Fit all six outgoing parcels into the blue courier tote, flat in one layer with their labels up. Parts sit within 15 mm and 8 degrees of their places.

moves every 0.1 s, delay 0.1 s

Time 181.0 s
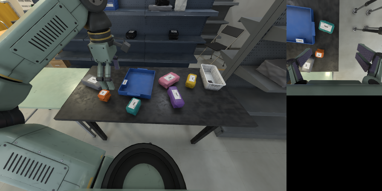C548 R470562330502600501492501400120e419544269

hold
B505497500
B516490500
B529482500
B539476500
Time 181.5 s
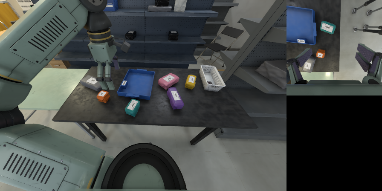C548 R470561330502600502492502400120e419545268

B540474500
B533478500
B520487500
hold
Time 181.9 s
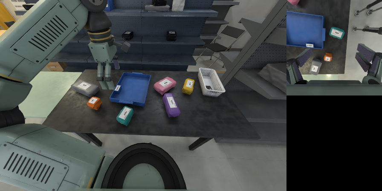C548 R470562330502600501492501400120e418544267

hold
hold
hold
hold
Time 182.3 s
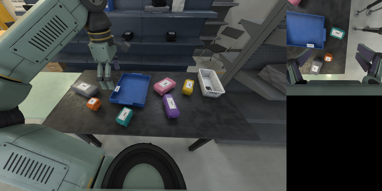C548 R470562330502600501492501400120e419544269

hold
R509504501500495498460e503491495
R519508503500488496460e505482490
R527512505500483495460e506483494
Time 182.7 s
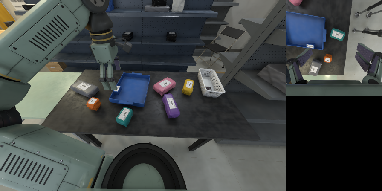C548 R473563331503600501497501400117e420543268

R533514506501479494464e504492502
R537517506501476493500e502500508
R539518507502476492500
R540519507503475492500e501504510
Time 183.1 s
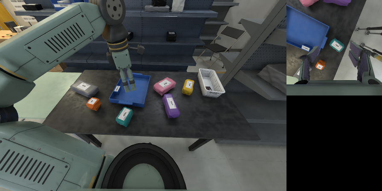C548 R487569333511599504528501404084e422538268

R541519507504474492500e499513518
R540519507504475493500e501511520
R540520508505475493500e503510521
R540521507506475493500e506505520
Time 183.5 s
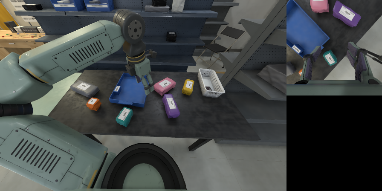C548 R504578336517597515562501421078e423541275

R539521507506475494500e508504524
R539521507507475495500e513503531
R540523508507475495500e518502536
R540524508507475495500e524506544
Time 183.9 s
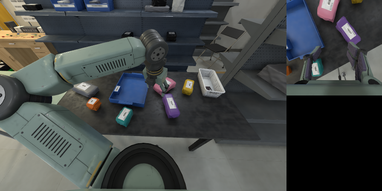C548 R521587339516594530586501449078e427542285

R539525507508476496500e531510550
R540528507508475497500e541510555
R539531507508475498500e550505553
R535532506508478499500e552504546
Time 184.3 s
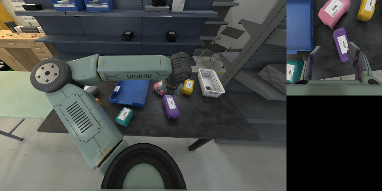C548 R537598342507590543599500484078e440545306

R529532505507482499500e548514540
R519528503505488500500e535517529
R511523502503493500500
R505515501
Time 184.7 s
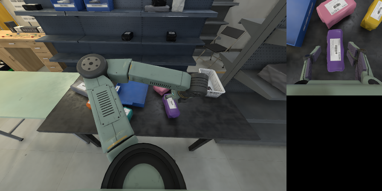C548 R548611344496586551600500507078e459549322

R502508500500499500500
R501503500
hold
hold
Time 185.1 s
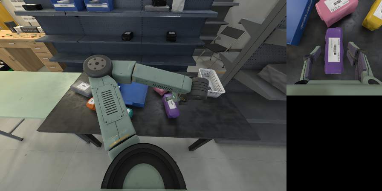C548 R549614344495586551600500509078e462551325

hold
R500507499500500499500
R500515499
R500520500
R500521500
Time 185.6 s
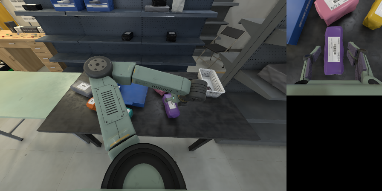C548 R549617344496586551600500509078e462552325

R500518500
R500514500
R500509500
R500505499
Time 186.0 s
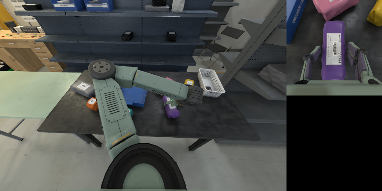C548 R549625344496586551600500509078e463556326

R500502500
hold
hold
hold
R500500500500500500473
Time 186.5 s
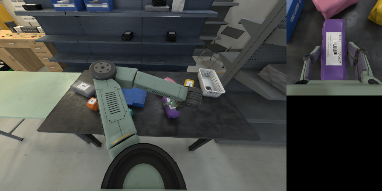C548 R549626344496586551600500509078e463557327

hold
hold
hold
hold
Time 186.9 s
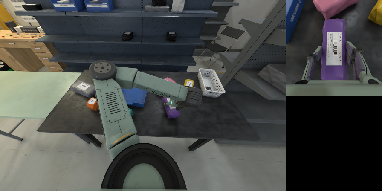C548 R549626344496586551600500509066e463557327

hold
hold
hold
R499487500
R498474501
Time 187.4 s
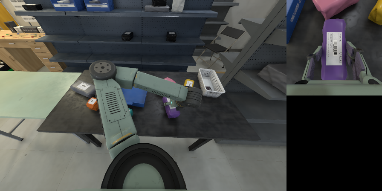C548 R549626344496586551600500509066e463557327

R494462504
R489457509501501500500
R477464518501502500500
R465476527500503500500
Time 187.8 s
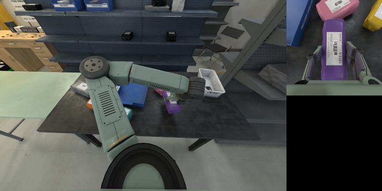C548 R546612345496586551600499508066e459550322

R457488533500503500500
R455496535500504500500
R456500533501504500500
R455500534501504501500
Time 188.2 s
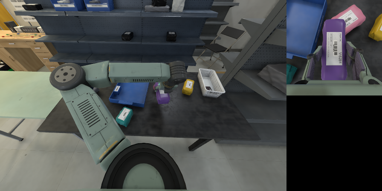C548 R530606358499586551600499503066e441552310

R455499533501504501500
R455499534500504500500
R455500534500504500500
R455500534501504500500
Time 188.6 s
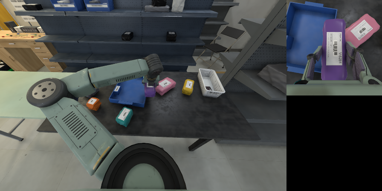C548 R511606373502586551600500496066e430558299

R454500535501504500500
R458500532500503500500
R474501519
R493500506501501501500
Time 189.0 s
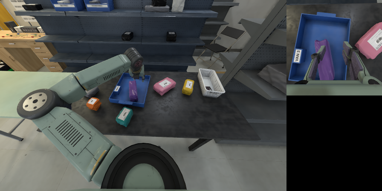C548 R492606388506586551600499491051e425563294

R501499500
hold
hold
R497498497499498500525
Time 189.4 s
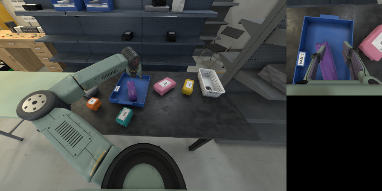C548 R490606390505586551599500490051e424563293

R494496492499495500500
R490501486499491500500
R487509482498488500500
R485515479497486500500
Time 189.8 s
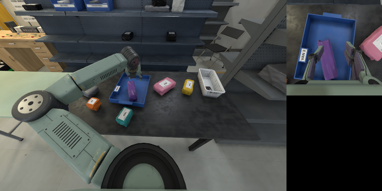C548 R487605386502586551600500497067e423562291

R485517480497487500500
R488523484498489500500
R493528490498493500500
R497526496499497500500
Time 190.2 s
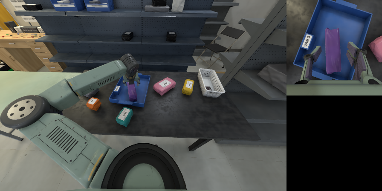C548 R481613378493588547599500515076e421563287

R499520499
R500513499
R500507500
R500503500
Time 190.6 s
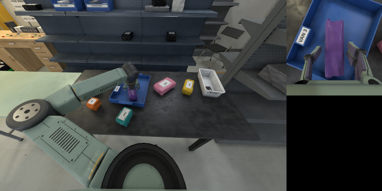C548 R480621377492588546598500518076e420567286

hold
hold
R500500500500500500467
hold
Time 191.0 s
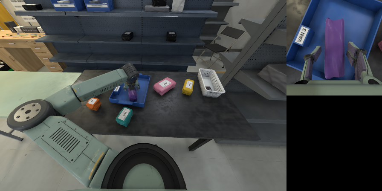C548 R480622377492588546598500518076e420567286

hold
hold
hold
hold
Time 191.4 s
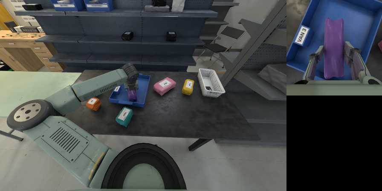C548 R480622377492588546598500518058e420567286

hold
hold
R501496503499501504500
R502493506498503509500
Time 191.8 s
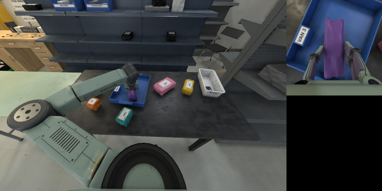C548 R480622377491588546598501518058e420567287

R503492510498504514500
R502492513498505517500
R502494514498506518500
R501495515498506518500
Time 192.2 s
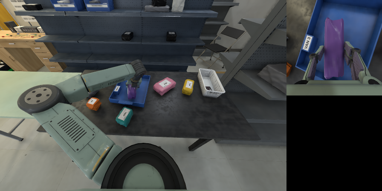C548 R481619382475586544597522511058e426560295

R501497514499506518500
R501498515499506519500
R501500515500506519500
R500501515500506519500
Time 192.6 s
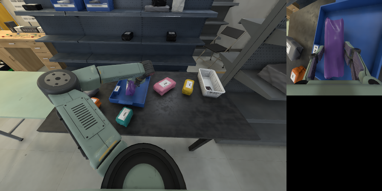C548 R482619388456578546588548502058e436553306

R499503514500505518500
R499504514501506518500
R499505514501506519500
R499506513501506518500
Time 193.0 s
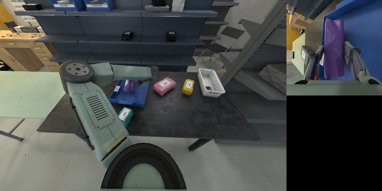C548 R481620395441563551571570496058e446551314

R498507511501504514500
R498507507501503510500
R499505503501502506500
R500502501
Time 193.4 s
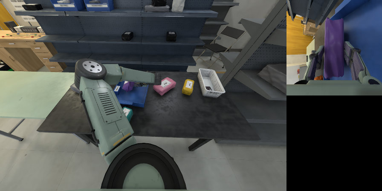C548 R481623399433550555556583493058e454552320

hold
hold
R500499500500500500520
hold
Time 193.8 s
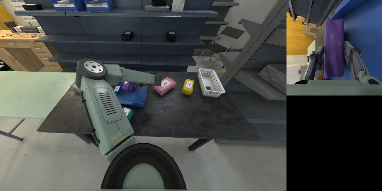C548 R481624399433549556555583493058e454552320

hold
hold
hold
hold
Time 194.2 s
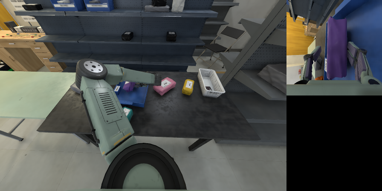C548 R480623399433549556555583493078e454552320

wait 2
R504499499
R509497499
R513496499
R514495498
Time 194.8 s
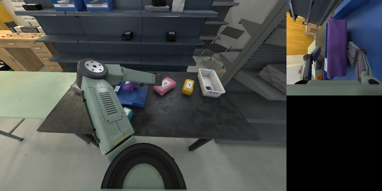C548 R482623399433549556555583493078e455552321

R517493497
R519492498500500498500
R513491499500500492500
R505490500500501485500
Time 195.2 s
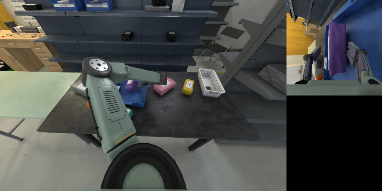C548 R489620398434550556556582493078e459551323

R500490500500501482500
R498491500500501481500
R497493500499501481500
R496493501499501481500
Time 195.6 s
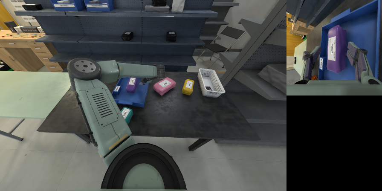C548 R491616398448564556574567492078e450550317

R494494501500501481500
R493496501500501481500
R491497501500501481500
R490498501500501481500
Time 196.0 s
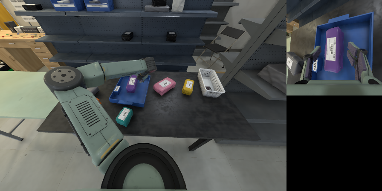C548 R488613398469577556589544490078e438553308

R488499501500502481500
R486500501500502481500
R484501501500501481500
R484501501500501482500
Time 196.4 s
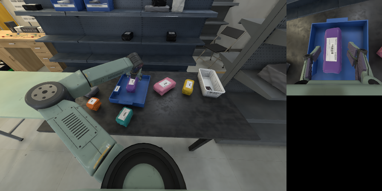C548 R484613399492583556598517488078e427561297

R491501501500501489500
hold
hold
R500500500
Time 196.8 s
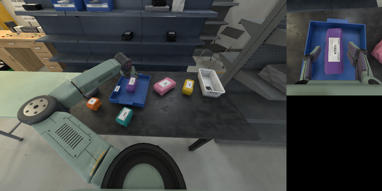C548 R479613399507583556599500487078e423567291

R499501500
R499507501
R499514502499501500500
R499519501
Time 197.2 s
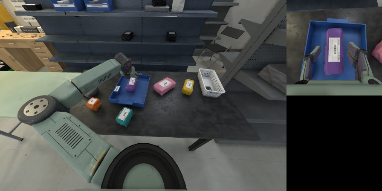C548 R479614399507583556599500487078e423568291

R499521500
R499519500
R500514500
R500509500
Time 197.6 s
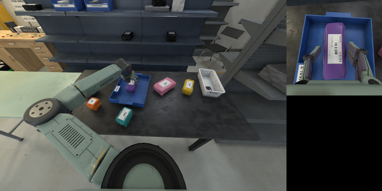C548 R479622400508583555599500486078e422572292

R500505500
hold
hold
hold
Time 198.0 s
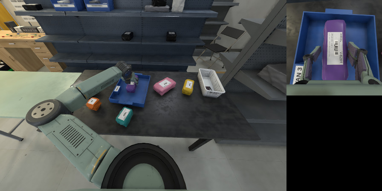C548 R479625400508583555599500487078e422573292

R500500500500500500473
hold
hold
hold
hold
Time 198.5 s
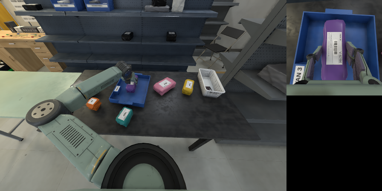C548 R479625400508583555599500486066e422573292

hold
hold
hold
R499488500
R497475502
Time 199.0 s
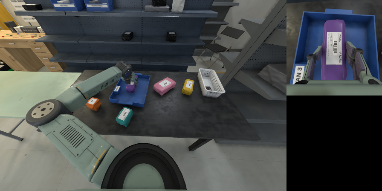C548 R479625400508583555599500486066e422573292

R489464508500501500500
R480463514500502500500
R471475520500503500500
R467491522500503500500
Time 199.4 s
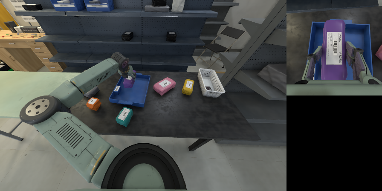C548 R474612403508583555599500485066e423568292

R469501520501502500500
R477505515501502500500
R488505508
R495504503
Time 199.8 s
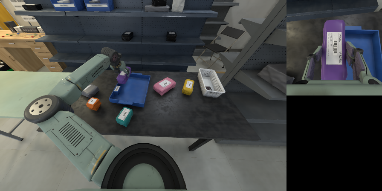C548 R462611411511583554598499481066e424570294

R499502501
hold
R500500500
hold
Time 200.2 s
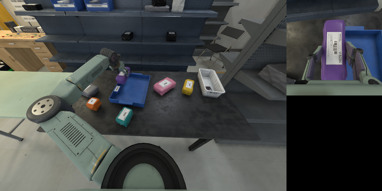C548 R461612412511583554598500481066e424571294

hold
R500505500
R500512500
R500519500
R500522500
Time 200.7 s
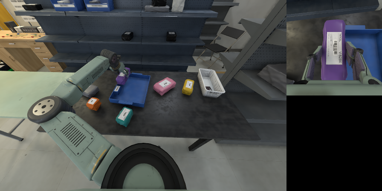C548 R461615412511583554598500481066e424572294

R500520500
R500516499
R500510499
R500506500
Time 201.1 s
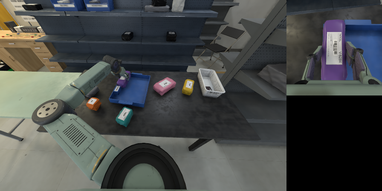C548 R461623412511583554598500481066e423576294

R500502500
hold
hold
hold
R500500500500500500511
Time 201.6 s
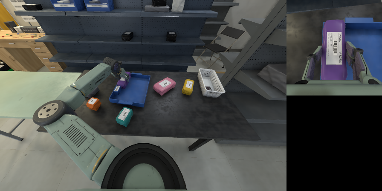C548 R461625412511583554598500481066e423577294

hold
hold
hold
hold
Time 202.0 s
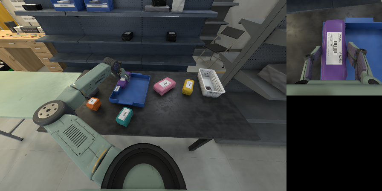C548 R461625412511583554598500481077e423577294

hold
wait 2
R500488500
R499475498499501500500
R496463493496505501500
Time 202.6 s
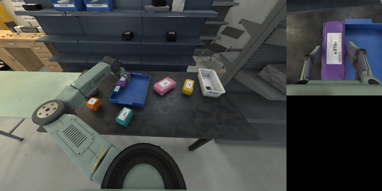C548 R461622412511583554598500481077e423576293

R491461486493510502500
R486468477489518504500
R481482469485523506500
R479491465484526507500
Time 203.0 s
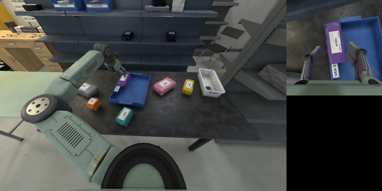C548 R456608405516590542593501462077e423568293

R478498463484527509500
R477501463485527511500
R476501464485527512500
R476501464486527514500
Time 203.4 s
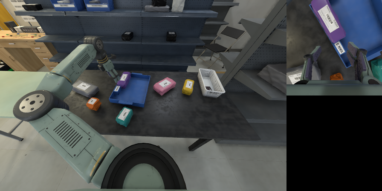C548 R447606389514598515571501429077e424562292

R477501465488526515500
R476500464490526516500
R476500464492526516500
R476500464493526517500
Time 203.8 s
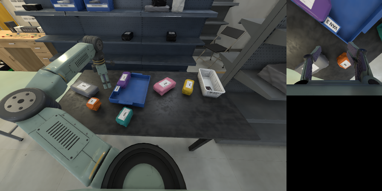C548 R437606375494600499539501408077e423557289

R476500465494527518500
R476500466497526518500
R476501467499526518500
R478503469500524516500e491493458
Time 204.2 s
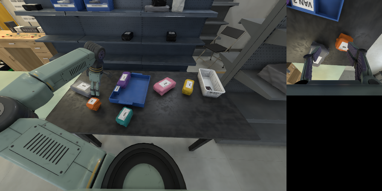C548 R426606360467594501500501400077e419550275

R481506473501521514500e492498459
R487512481501515510500e494502468
R492516487501510507500e496505480
R496513494
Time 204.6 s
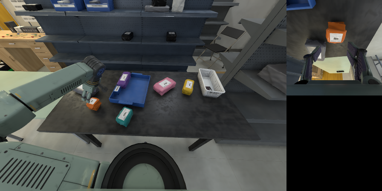C548 R419610350452587514472500404077e416549258

R498508497500501501500
hold
R500501500
hold
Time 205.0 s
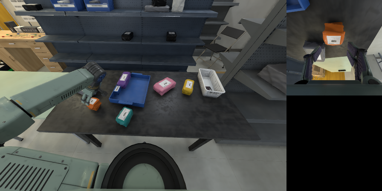C548 R418613349451586515470500405077e415550256

hold
R500507501
R500515501
R500520500
R500522500
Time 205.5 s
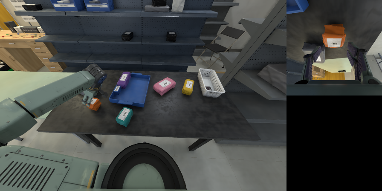C548 R418617349451586515470500405077e414552256

R500519500
R501515500
R500509500
R500505500
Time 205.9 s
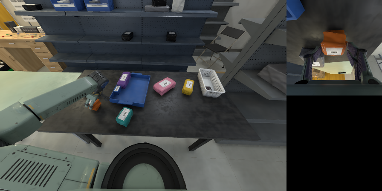C548 R419625349451586515470500405077e414555258

hold
hold
hold
R500500500500501500474
hold
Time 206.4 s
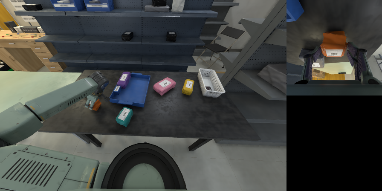C548 R419625349451586515470500405077e413556258

R500500500500500500500
hold
hold
hold
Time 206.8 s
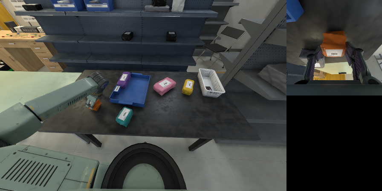C548 R419625349451586516470500405066e413556258

hold
hold
R501487500
R502474502
R508463507
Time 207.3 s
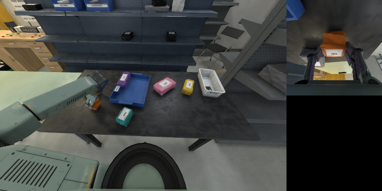C548 R419622349451586516470500405066e414555257

R515460513500499500500e507483515
R525461521500498500500
R533467527500498500500
R539477532500498501500
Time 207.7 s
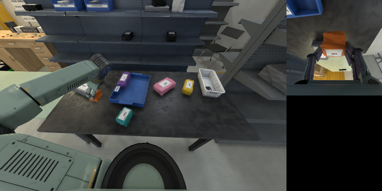C548 R427606356451586515471500404066e417548263

R540485534500498501500
R543491536500498500500
R542496536501498500500
R543499536501498500500
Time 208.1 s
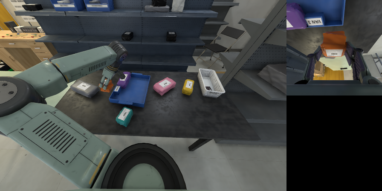C548 R444600370450586513474499403066e425543283

R543500536500498500500
R544502536500498500500
R542504535501498500500
R540506533501498500500e533512538
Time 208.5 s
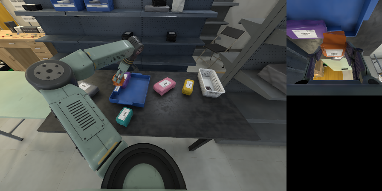C548 R463600385450586510478499402066e438544304

R535508529
R526511522
R517511515501500501500
R509509508501499500500
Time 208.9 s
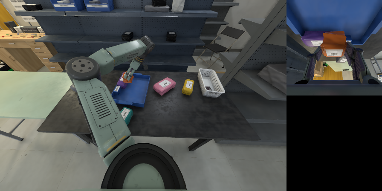C548 R476604396449586510480499402066e452549318

R504507503
hold
hold
hold
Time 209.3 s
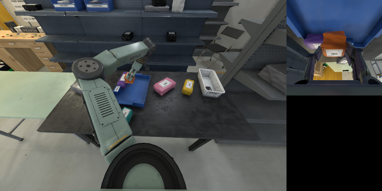C548 R478607398449586510481500402066e454551320

hold
R499506500
R499513500
R500520500
R501522500
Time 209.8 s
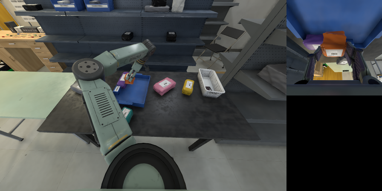C548 R478610398449585510481500402066e454552320

R501525500
R500524500
R500520500
R500515500
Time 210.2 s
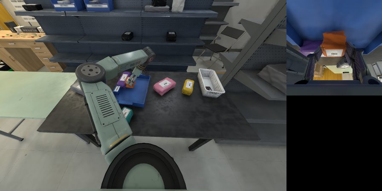C548 R478620398449585510481500402066e453557321

R500510500
R500506500
R500503500
hold
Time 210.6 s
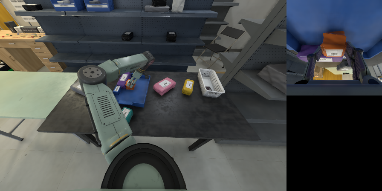C548 R478625398449585510481500402066e453559322

R500500500
hold
R500500500500500500512
hold
hold
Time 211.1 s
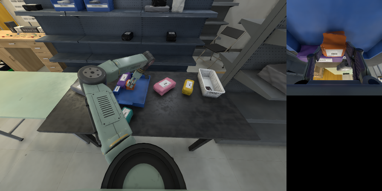C548 R478625398449586510481500402068e453559322

hold
hold
hold
R500488500500500500535
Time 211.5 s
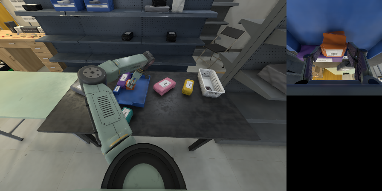C548 R478625398449586510481500402078e453559322

R502476500
R511468500500497496500
R522468499499492491500
R534479498498487485500
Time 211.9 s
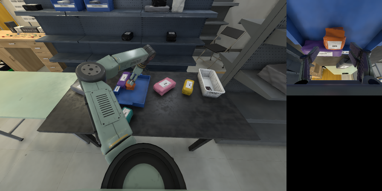C548 R481614398453588508484501401092e454555321

R543492498498484482500e515503509
R547499499500483480500e513502508
R549501499501482480500e508505505
R548500498503483480500
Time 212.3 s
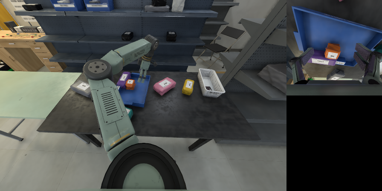C548 R499610397476597499507500400113e460555324

R548501499504483480500
R547501499505483481500
R548501499506482480500
R547500500508483481500
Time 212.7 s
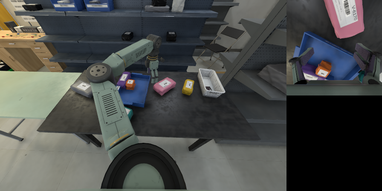C548 R520611396505600502533500406113e460559326

R546500500509483482500
R545504500510484483500
R540508500510485485500
R528512500508489489500
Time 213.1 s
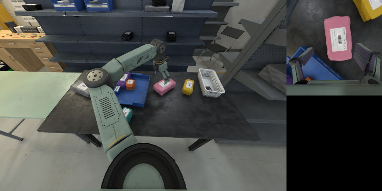C548 R539612396527595518555500417113e457564325

R517515500505494493500
R508514500
R502509500
R499504500501500499500
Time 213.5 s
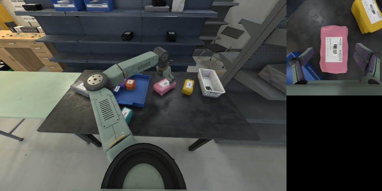C548 R546617396533591526562500422113e455569324

R499501500
R500500500500500500500
hold
R500502500
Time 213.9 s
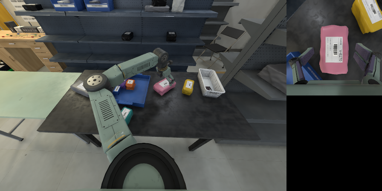C548 R546617396533591526562500422113e454570324

R499509500
R499517500
R500519500
R500517500
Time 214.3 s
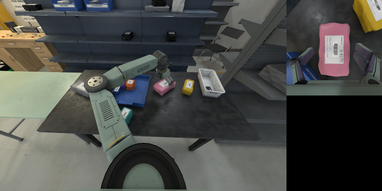C548 R546622396533591526562500422113e454571324

R500511500
R500506500
hold
R500501500
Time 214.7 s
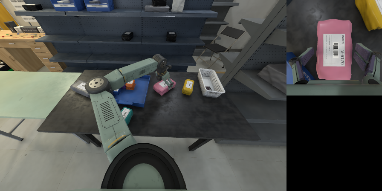C548 R546626396533591526562500422113e454574324

hold
hold
R500500500500500500474
hold
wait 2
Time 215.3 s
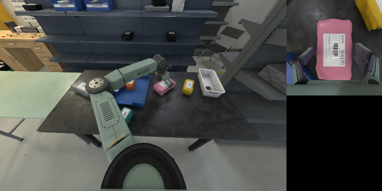C548 R546627396533591526562500422109e454574324

hold
hold
hold
hold
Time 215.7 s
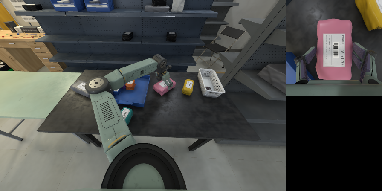C548 R546627396533591526562500422101e454574324

R499488500500499500500
R498475500500497500500
R494462503500492500500
R488457505500485500500
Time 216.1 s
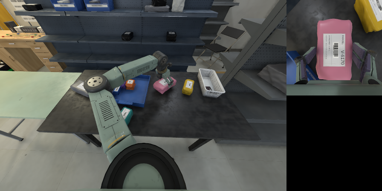C548 R545620396532591527565500424101e454571324

R481460508500477500500
R478469509500473500500
R476477510500471500500
R475483511501469500500
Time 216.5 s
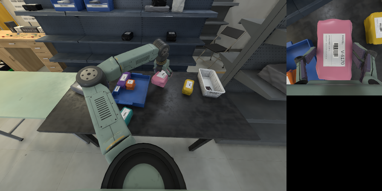C548 R537605399521591536587500450101e453560322

R475489510500469500500
R476492510500469500500
R476495510500470501500
R475496510500470501500
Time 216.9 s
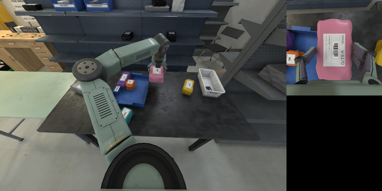C548 R526601404503591542600500494101e455552321

R475498509500469500500
R475498509501469500500
R476499509501469500500
R476500510500470500500
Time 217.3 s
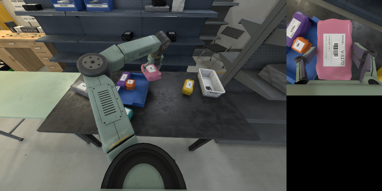C548 R516600408483591539592500540101e459548322

R476501509500470500500
R475501509500469501500
R475502509500469501500
R477503509500470500500
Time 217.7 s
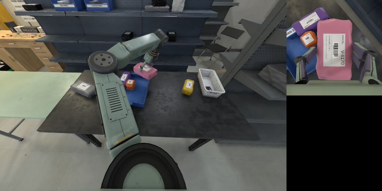C548 R505601412468591527564500577101e467548325

R478505508501473500500
R480506507501475501500
R485509505500480501500
R489510504500485500500
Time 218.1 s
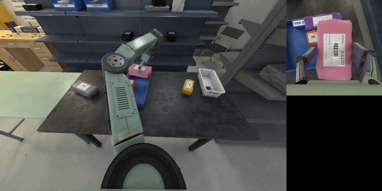C548 R496603416460591512530500595101e475551329

R493508502500492500500
R498505501
hold
R500500500501500500500
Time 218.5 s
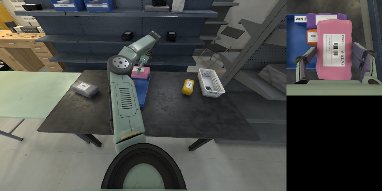C548 R494607417459591508520501598101e478554331

hold
hold
R501505500
R501513500
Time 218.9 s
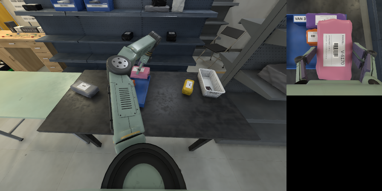C548 R494607417459591508520500598101e477554331

R500520500
R499523500
R500525500
R500524500
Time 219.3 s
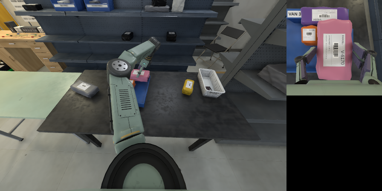C548 R494616417459591508520500598101e476558332

R500521500
R500515500
R500510499
R500506499
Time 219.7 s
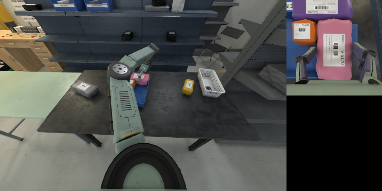C548 R494624417459591508520500598101e476562332

R500502500
hold
hold
hold
R500500500500500500511
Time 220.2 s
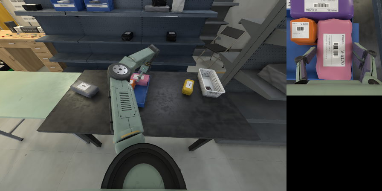C548 R494626417459591508520500598101e475563333

hold
hold
hold
hold
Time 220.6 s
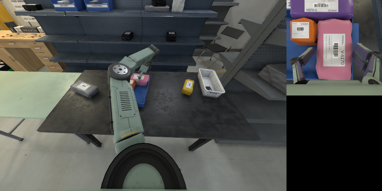C548 R493626417459591508520500598112e476563333

hold
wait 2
R498489499
R493478498
R480473495500501500500
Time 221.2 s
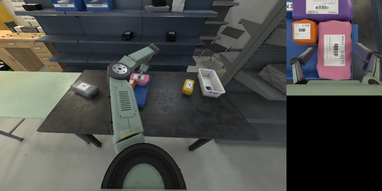C548 R493622417459591508520500598112e475562332

R467476491499502500500
R457482489499503499500e465489483
R452487488500504499500e460494480
R450492487500503499500e461495478
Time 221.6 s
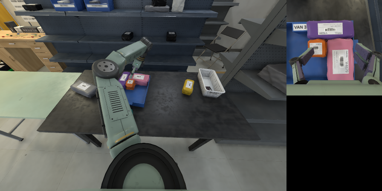C548 R478613413460591510523500597112e465556327

R450494486499503499500
R450496487499503499500
R450498487499503499500
R448500486500504499500
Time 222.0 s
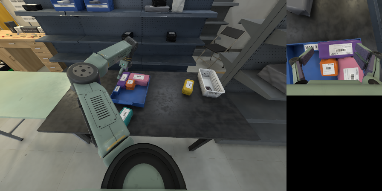C548 R457611408461592511528500596112e449554318

R449500486500504499500
R451500487499503499500
R449500487499503499500
R448500487500503499500
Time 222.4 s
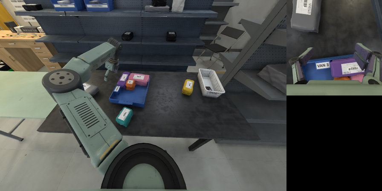C548 R435611402464592512533500594112e438554307

R449500487500503500500
R451501487500504500500
R450502486500504499500
R450503487500503499500
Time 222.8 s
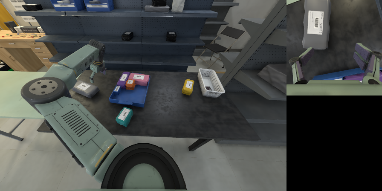C548 R413611397465593514539500592112e430555298

R450504487499503500500
R453507488499503500500
R459508489500503500500
R468510491
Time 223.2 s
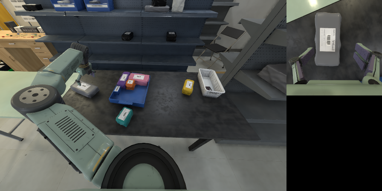C548 R393614391467593515543500590112e425558293

R479511494500501500500
R490509498
R496506499
R499503500
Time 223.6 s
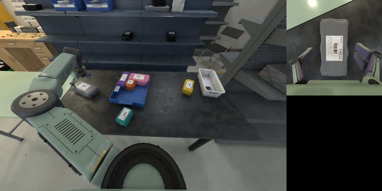C548 R385618389468593515544500590112e424561291

hold
R500500500
hold
R500501500
R500508500
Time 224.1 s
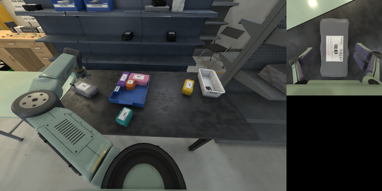C548 R385618389468593515544500590112e424561291

R500517500
R500519500
R500516500
R500511500
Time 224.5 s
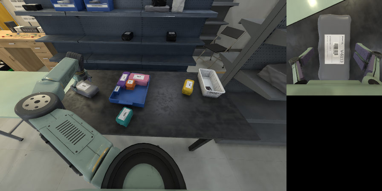C548 R385624389468593515544500590112e423564291

R500506500
R500502500
hold
hold
R500500500500501500474
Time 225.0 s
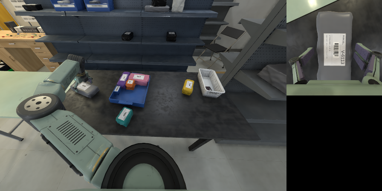C548 R385627389468593515544500590112e423565291

hold
hold
hold
hold
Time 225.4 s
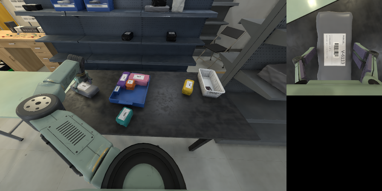C548 R385627389468593516545500589101e423565291

hold
hold
hold
R501488500
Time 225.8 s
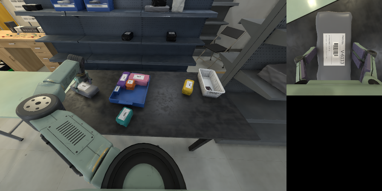C548 R385627389468593516545500589101e423565291

R503475500500501500500
R510462500501503500500
R519458498500506500500
R530460497500510500500
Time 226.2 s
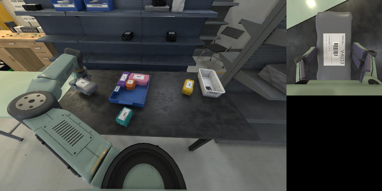C548 R388616389468593517548500588101e423561290

R539466495500513500500
R547474494500516500500
R551481494499518499500
R554488494499519499500
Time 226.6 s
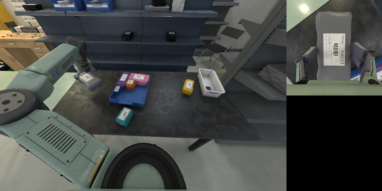C548 R405603387472593524565500576101e422552283

R555492494500519499500
R555495494500519500500
R555498494500519500500
R555500494500519499500e499502499
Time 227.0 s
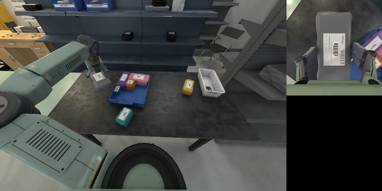C548 R428600384479593530583501556101e421549278

R556500494499519499500e499504501
R556499494500519499500
R555500494500519500500
R555501494500519500500
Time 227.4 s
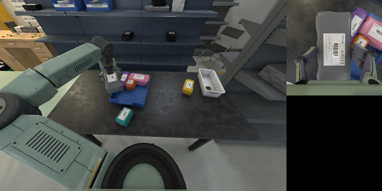C548 R451600381489593535595500531101e420549278

R555501494500519499500
R556501493500519499500
R554503493500518500500
R550506494500517500500
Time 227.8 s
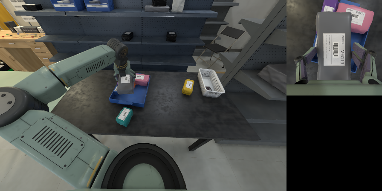C548 R475601378498593537600500503101e422550282

R544508495500515499500
R534509496500512499500
R523510497500509500500
R511508499
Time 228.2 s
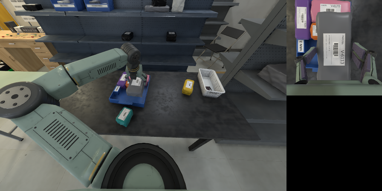C548 R492604376506593536598500483101e425551289

R504506499
R501502499500500499500
hold
R500499500
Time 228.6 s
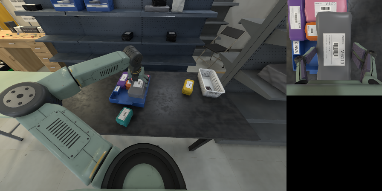C548 R494607376507593536598500480101e425553290

hold
R500500500
R500505500
R501512500
R501519500
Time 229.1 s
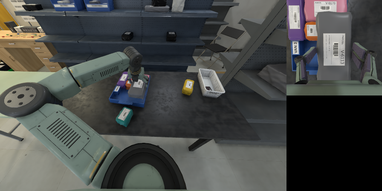C548 R494609376507593536598500480101e425553290

R500523500
R499525500
R499525499
R500520499
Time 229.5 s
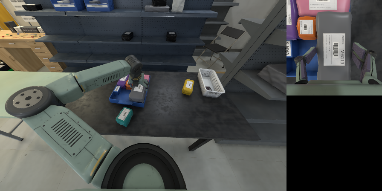C548 R494619376507593536598500480101e424558291

R500515500
R500510500
R500506500
hold
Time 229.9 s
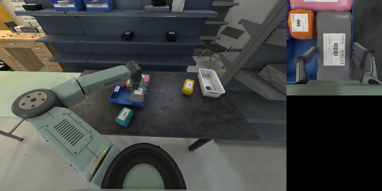C548 R494625376507593536598500480101e424561292

hold
R500500500500500500500
hold
R500500500500500500511
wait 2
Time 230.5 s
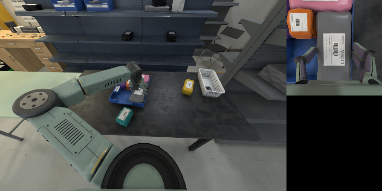C548 R494626376507593536598500480101e424561292

hold
hold
hold
R502489500
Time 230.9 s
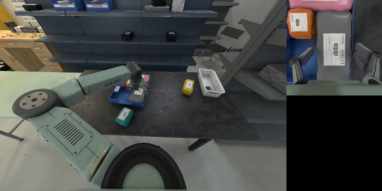C548 R494626376507593536598500480112e424561292

R506477501500501500500
R517471502500502500500
R529471504501502500500
R540476506502503500500
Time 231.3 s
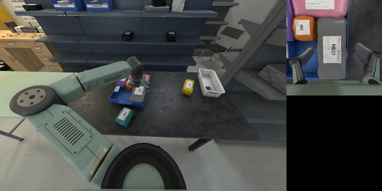C548 R497618376508593536598500479112e426557294

R548481507502504499500
R551488508503504499500
R552492508503504499500
R551495508503504499500
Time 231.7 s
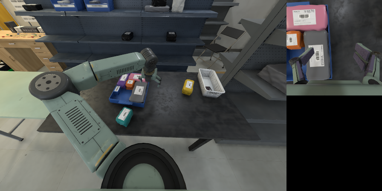C548 R517609379510592538597500474112e436552305

R552497508503504499500
R553499508503505499500
R552499508503505499500
R553499508503504499500
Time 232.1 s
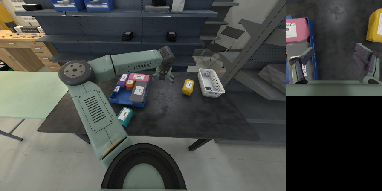C548 R539608382513590541595500468112e449551317

R553500507503504499500
R553501507503504498500
R552501508502505498500
R552503508502505499500
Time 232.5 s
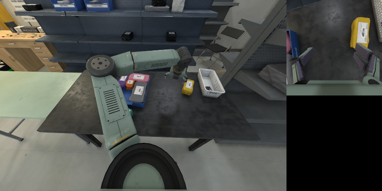C548 R561608385517589543593500463112e466551326

R552504507503504499500
R547506507503504498500
R542508506503504498500
R531510505
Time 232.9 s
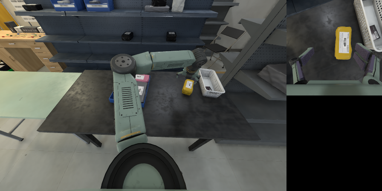C548 R583610388521587545590500457112e484554333

R522511504502502499500
R511509502
R504506501
R500503500
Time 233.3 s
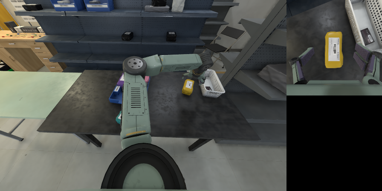C548 R593614390523586546589500454112e493557335

hold
hold
hold
R500511500500500500466
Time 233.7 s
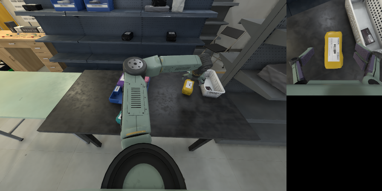C548 R593615390524586546589500454112e492558335

R500522501
R500525501
R500520500
R500514499
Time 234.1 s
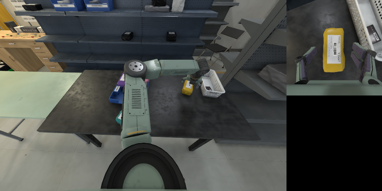C548 R593623390523586546589500454096e493561335

R500508500
hold
hold
hold
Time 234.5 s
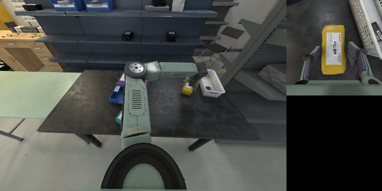C548 R593626390524586546589500454078e493563336

R500500500500500500473
hold
hold
hold
hold
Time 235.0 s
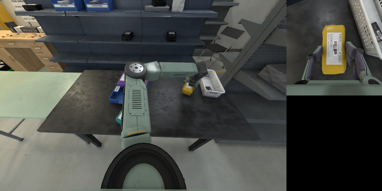C548 R593626390524586546589500454066e493563336

hold
hold
hold
R498488500500499500500
R496475499500498500500
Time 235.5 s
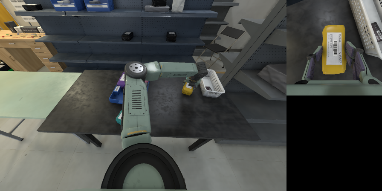C548 R593626390524586546589500454066e493563336

R488463498500495500500
R478461496500491500500
R466464494500487500500
R457470492500483500500
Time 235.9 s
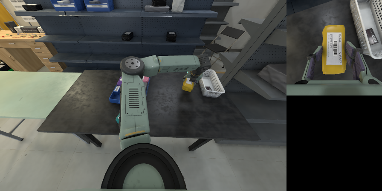C548 R588613389520586548592500461066e489556334

R453480491499481500500
R453487491499480500500
R452492491500480501500e475497491
R452494491500480501500e475505493
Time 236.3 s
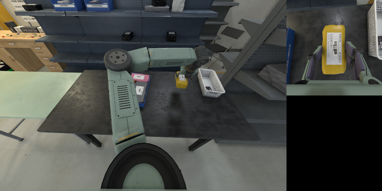C548 R569603385508586551599499487066e477547329

R452498491500480500500e475503492
R452499491500480500500
R452500491499481501500
R451500491499480501500
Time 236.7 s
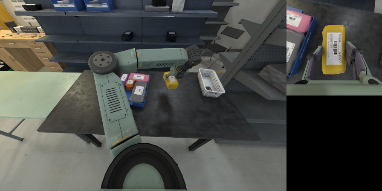C548 R549602382493585552599499515066e466548325

R452500491500480500500
R452500490500480500500
R451500490500480501500
R452500491500480501500
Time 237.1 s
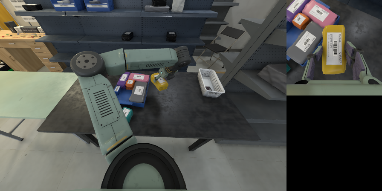C548 R528602378479586547590499543066e456545319

R453500491500480500500
R452500490499480500500
R453499490499481501500
R453500490500481501500
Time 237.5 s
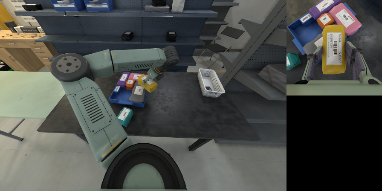C548 R508602374466586539574500567066e447544312

R452501490500480500500
R452502490500480500500
R453503490500481500500
R454504490500481501500
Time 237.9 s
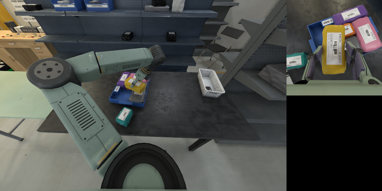C548 R487602370456586527552500585066e439543304

R456505490500482501500
R460507492500484501500
R470509494500487500500e493499489
R478511495500491500500
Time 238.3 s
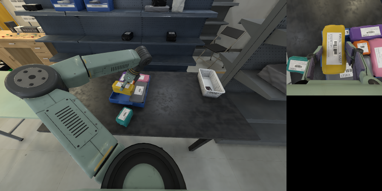C548 R469605366450585515529500596066e433544296

R488509497500495500500
R496506499
hold
hold
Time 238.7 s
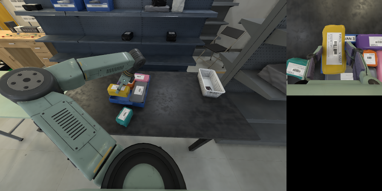C548 R463608365449586510519500598066e431544294

hold
R500505500
R499512500
R499518501
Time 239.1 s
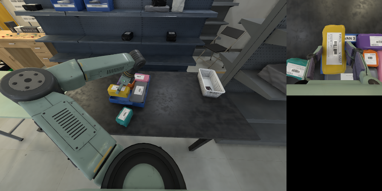C548 R462610365449586510520500598066e431545295

R500520500
R501521500
R501521500
R500519500
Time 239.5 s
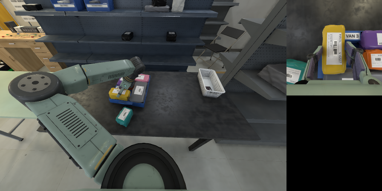C548 R462619365449585510520500598066e430549296

R500514500
R500509500
R500505500
hold
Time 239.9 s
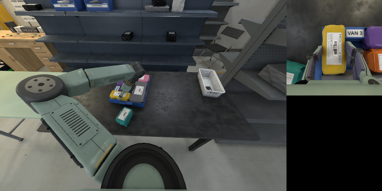C548 R462624365449586510520500598066e430552297

hold
R500500500500500500511
hold
hold
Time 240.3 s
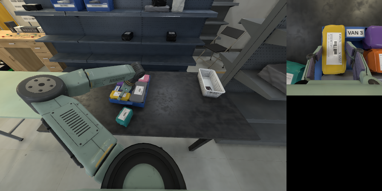C548 R462625365449586510520500598069e430552298

hold
hold
hold
R500490499500500500536
R500479498
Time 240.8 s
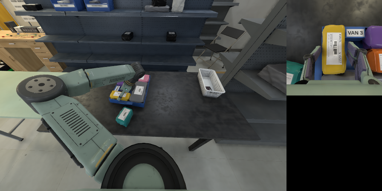C548 R462625365449586510520500598077e430552298

R502474491499501497500
R506476481498503493500
R508483471497505489500
R509491465497505486500
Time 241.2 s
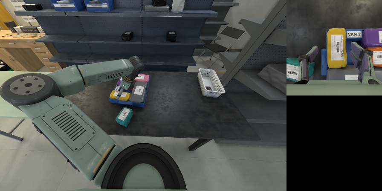C548 R463615361454588510522500598097e428548292

R510498462496506485500
R511500461495506485500
R511502460495506485500
R510503462495506485500e484522465
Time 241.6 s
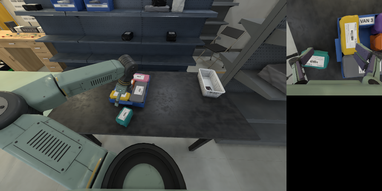C548 R468613345473596509530500595113e420550276

R510505464494506486500e486524469
R509507467494505487500
R507509474495504490500
R505510482497503493500
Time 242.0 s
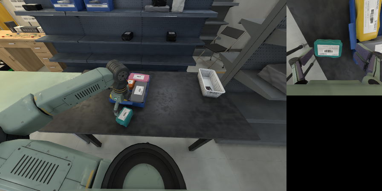C548 R471614330493600503538500592113e413559263

R503509490498501496500
R501506496
R501503499
hold
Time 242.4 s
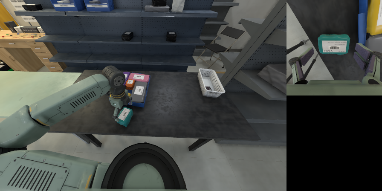C548 R473618325500600501540500591113e412563258

hold
hold
R500507500
R500514500
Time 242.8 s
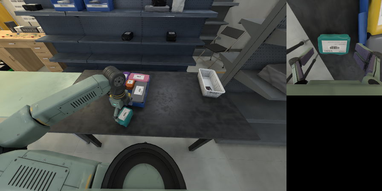C548 R473618325500600500540500591113e412563258

R500516500500501500500
R500513500
R500508500500500500500
R500505500
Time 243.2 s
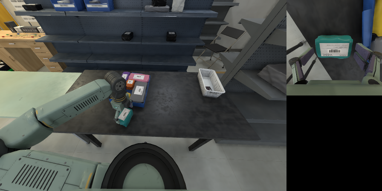C548 R473624325500600500541500591113e412566258

hold
hold
hold
R500500500500500500473
hold
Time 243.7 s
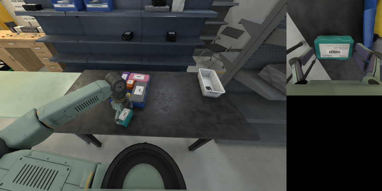C548 R473625325500600500541500591113e412567258

hold
hold
hold
hold
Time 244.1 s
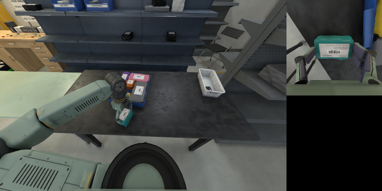C548 R473625325500600500541500591101e412567258

hold
hold
R500488500
R499474502500502500500
R499462508500505500500
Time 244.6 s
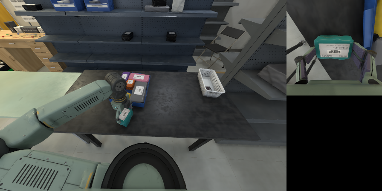C548 R473623325500600500541500591101e412566258

R499457515500510500500e505485515
R498460525500517500500
R497465534500523500500e509481526
R497476538500526500500e512478528
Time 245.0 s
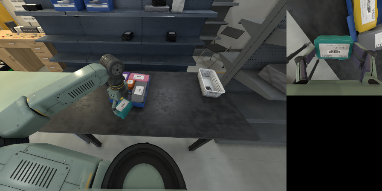C548 R472606331500600500554500584101e414560264

R497484540500527501500e511486529
R496492540501526501500
R496496541501527500500
R496499540500527500500e512495527
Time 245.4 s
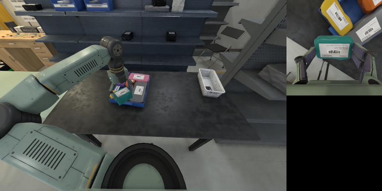C548 R471599348500600499582500557101e418554277

R496501540501527500500e514492526
R496502540501527500500
R496505539501527500500
R497507537501525501500
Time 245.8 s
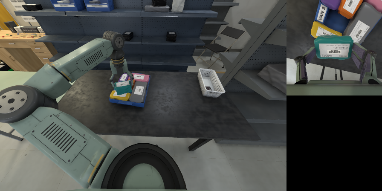C548 R470598365501600499598500520101e424553289

R497508533501522501500
R497511526501518500500
R498514519501513500500
R499511510
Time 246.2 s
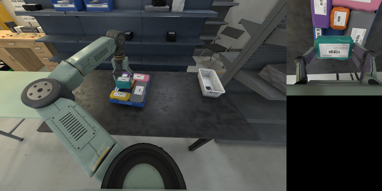C548 R469602379500600499599499487101e430557299

R500507504501502500500
hold
hold
hold
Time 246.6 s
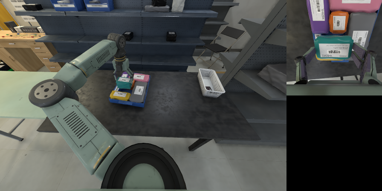C548 R468605382500600500598500481101e431559301

R500506500
R500514501
R499521501
R500523500
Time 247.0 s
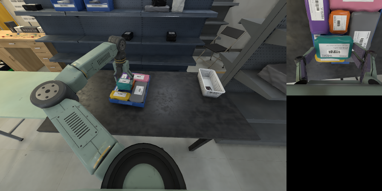C548 R468609382500600500598500481101e430560301

R500524499
R500525500
R500521500
R500517500
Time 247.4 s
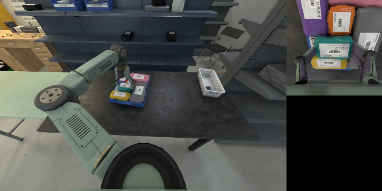C548 R468620382500600500598500481101e429565301

R500511500
R500506500
R500503500
hold
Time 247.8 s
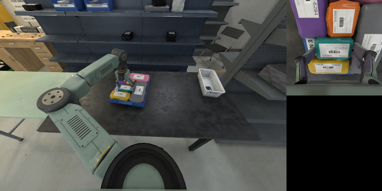C548 R468624382500600500598500481101e429568301

hold
R500500500500500500511
hold
hold
hold
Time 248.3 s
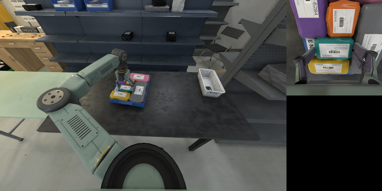C548 R468624382500600500598500481106e429568301

hold
hold
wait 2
R500489499501500500508
R500478498502499500500
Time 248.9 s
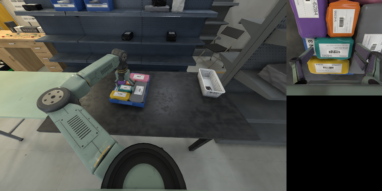C548 R468624382500600500598500481112e429568301

R501470497506496499500
R502468495511494498500
R502466491514492498500
R503465486514491499500
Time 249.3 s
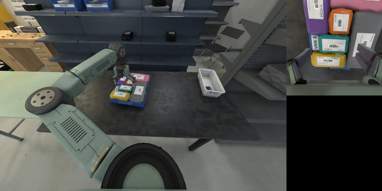C548 R469613381501600509599500486120e426563296

R505464481514491499500e485489467
R506465477515492499500e486492466
R507469474513493500500
R507475474510493500500
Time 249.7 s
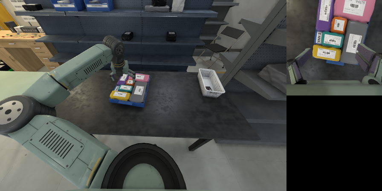C548 R471598373500595531600500499120e419558282

R505482479507495500500
R503490487504498500500
R502496494
hold
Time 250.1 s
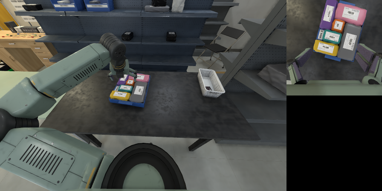C548 R473589364497590542600500506120e417555272

hold
hold
hold
hold
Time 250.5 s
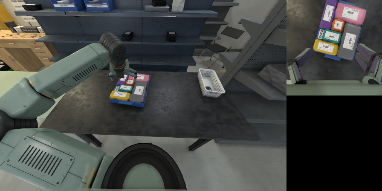C548 R473589363497591542600500506120e417555272

hold
hold
hold
hold
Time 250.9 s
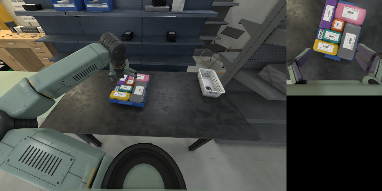C548 R473589363497591542600500506120e417555272

hold
hold
hold
hold
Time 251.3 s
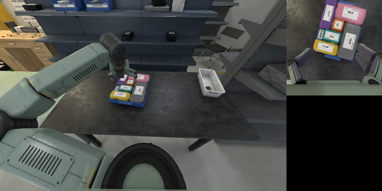C548 R473589363497591542600500506120e417555272

done
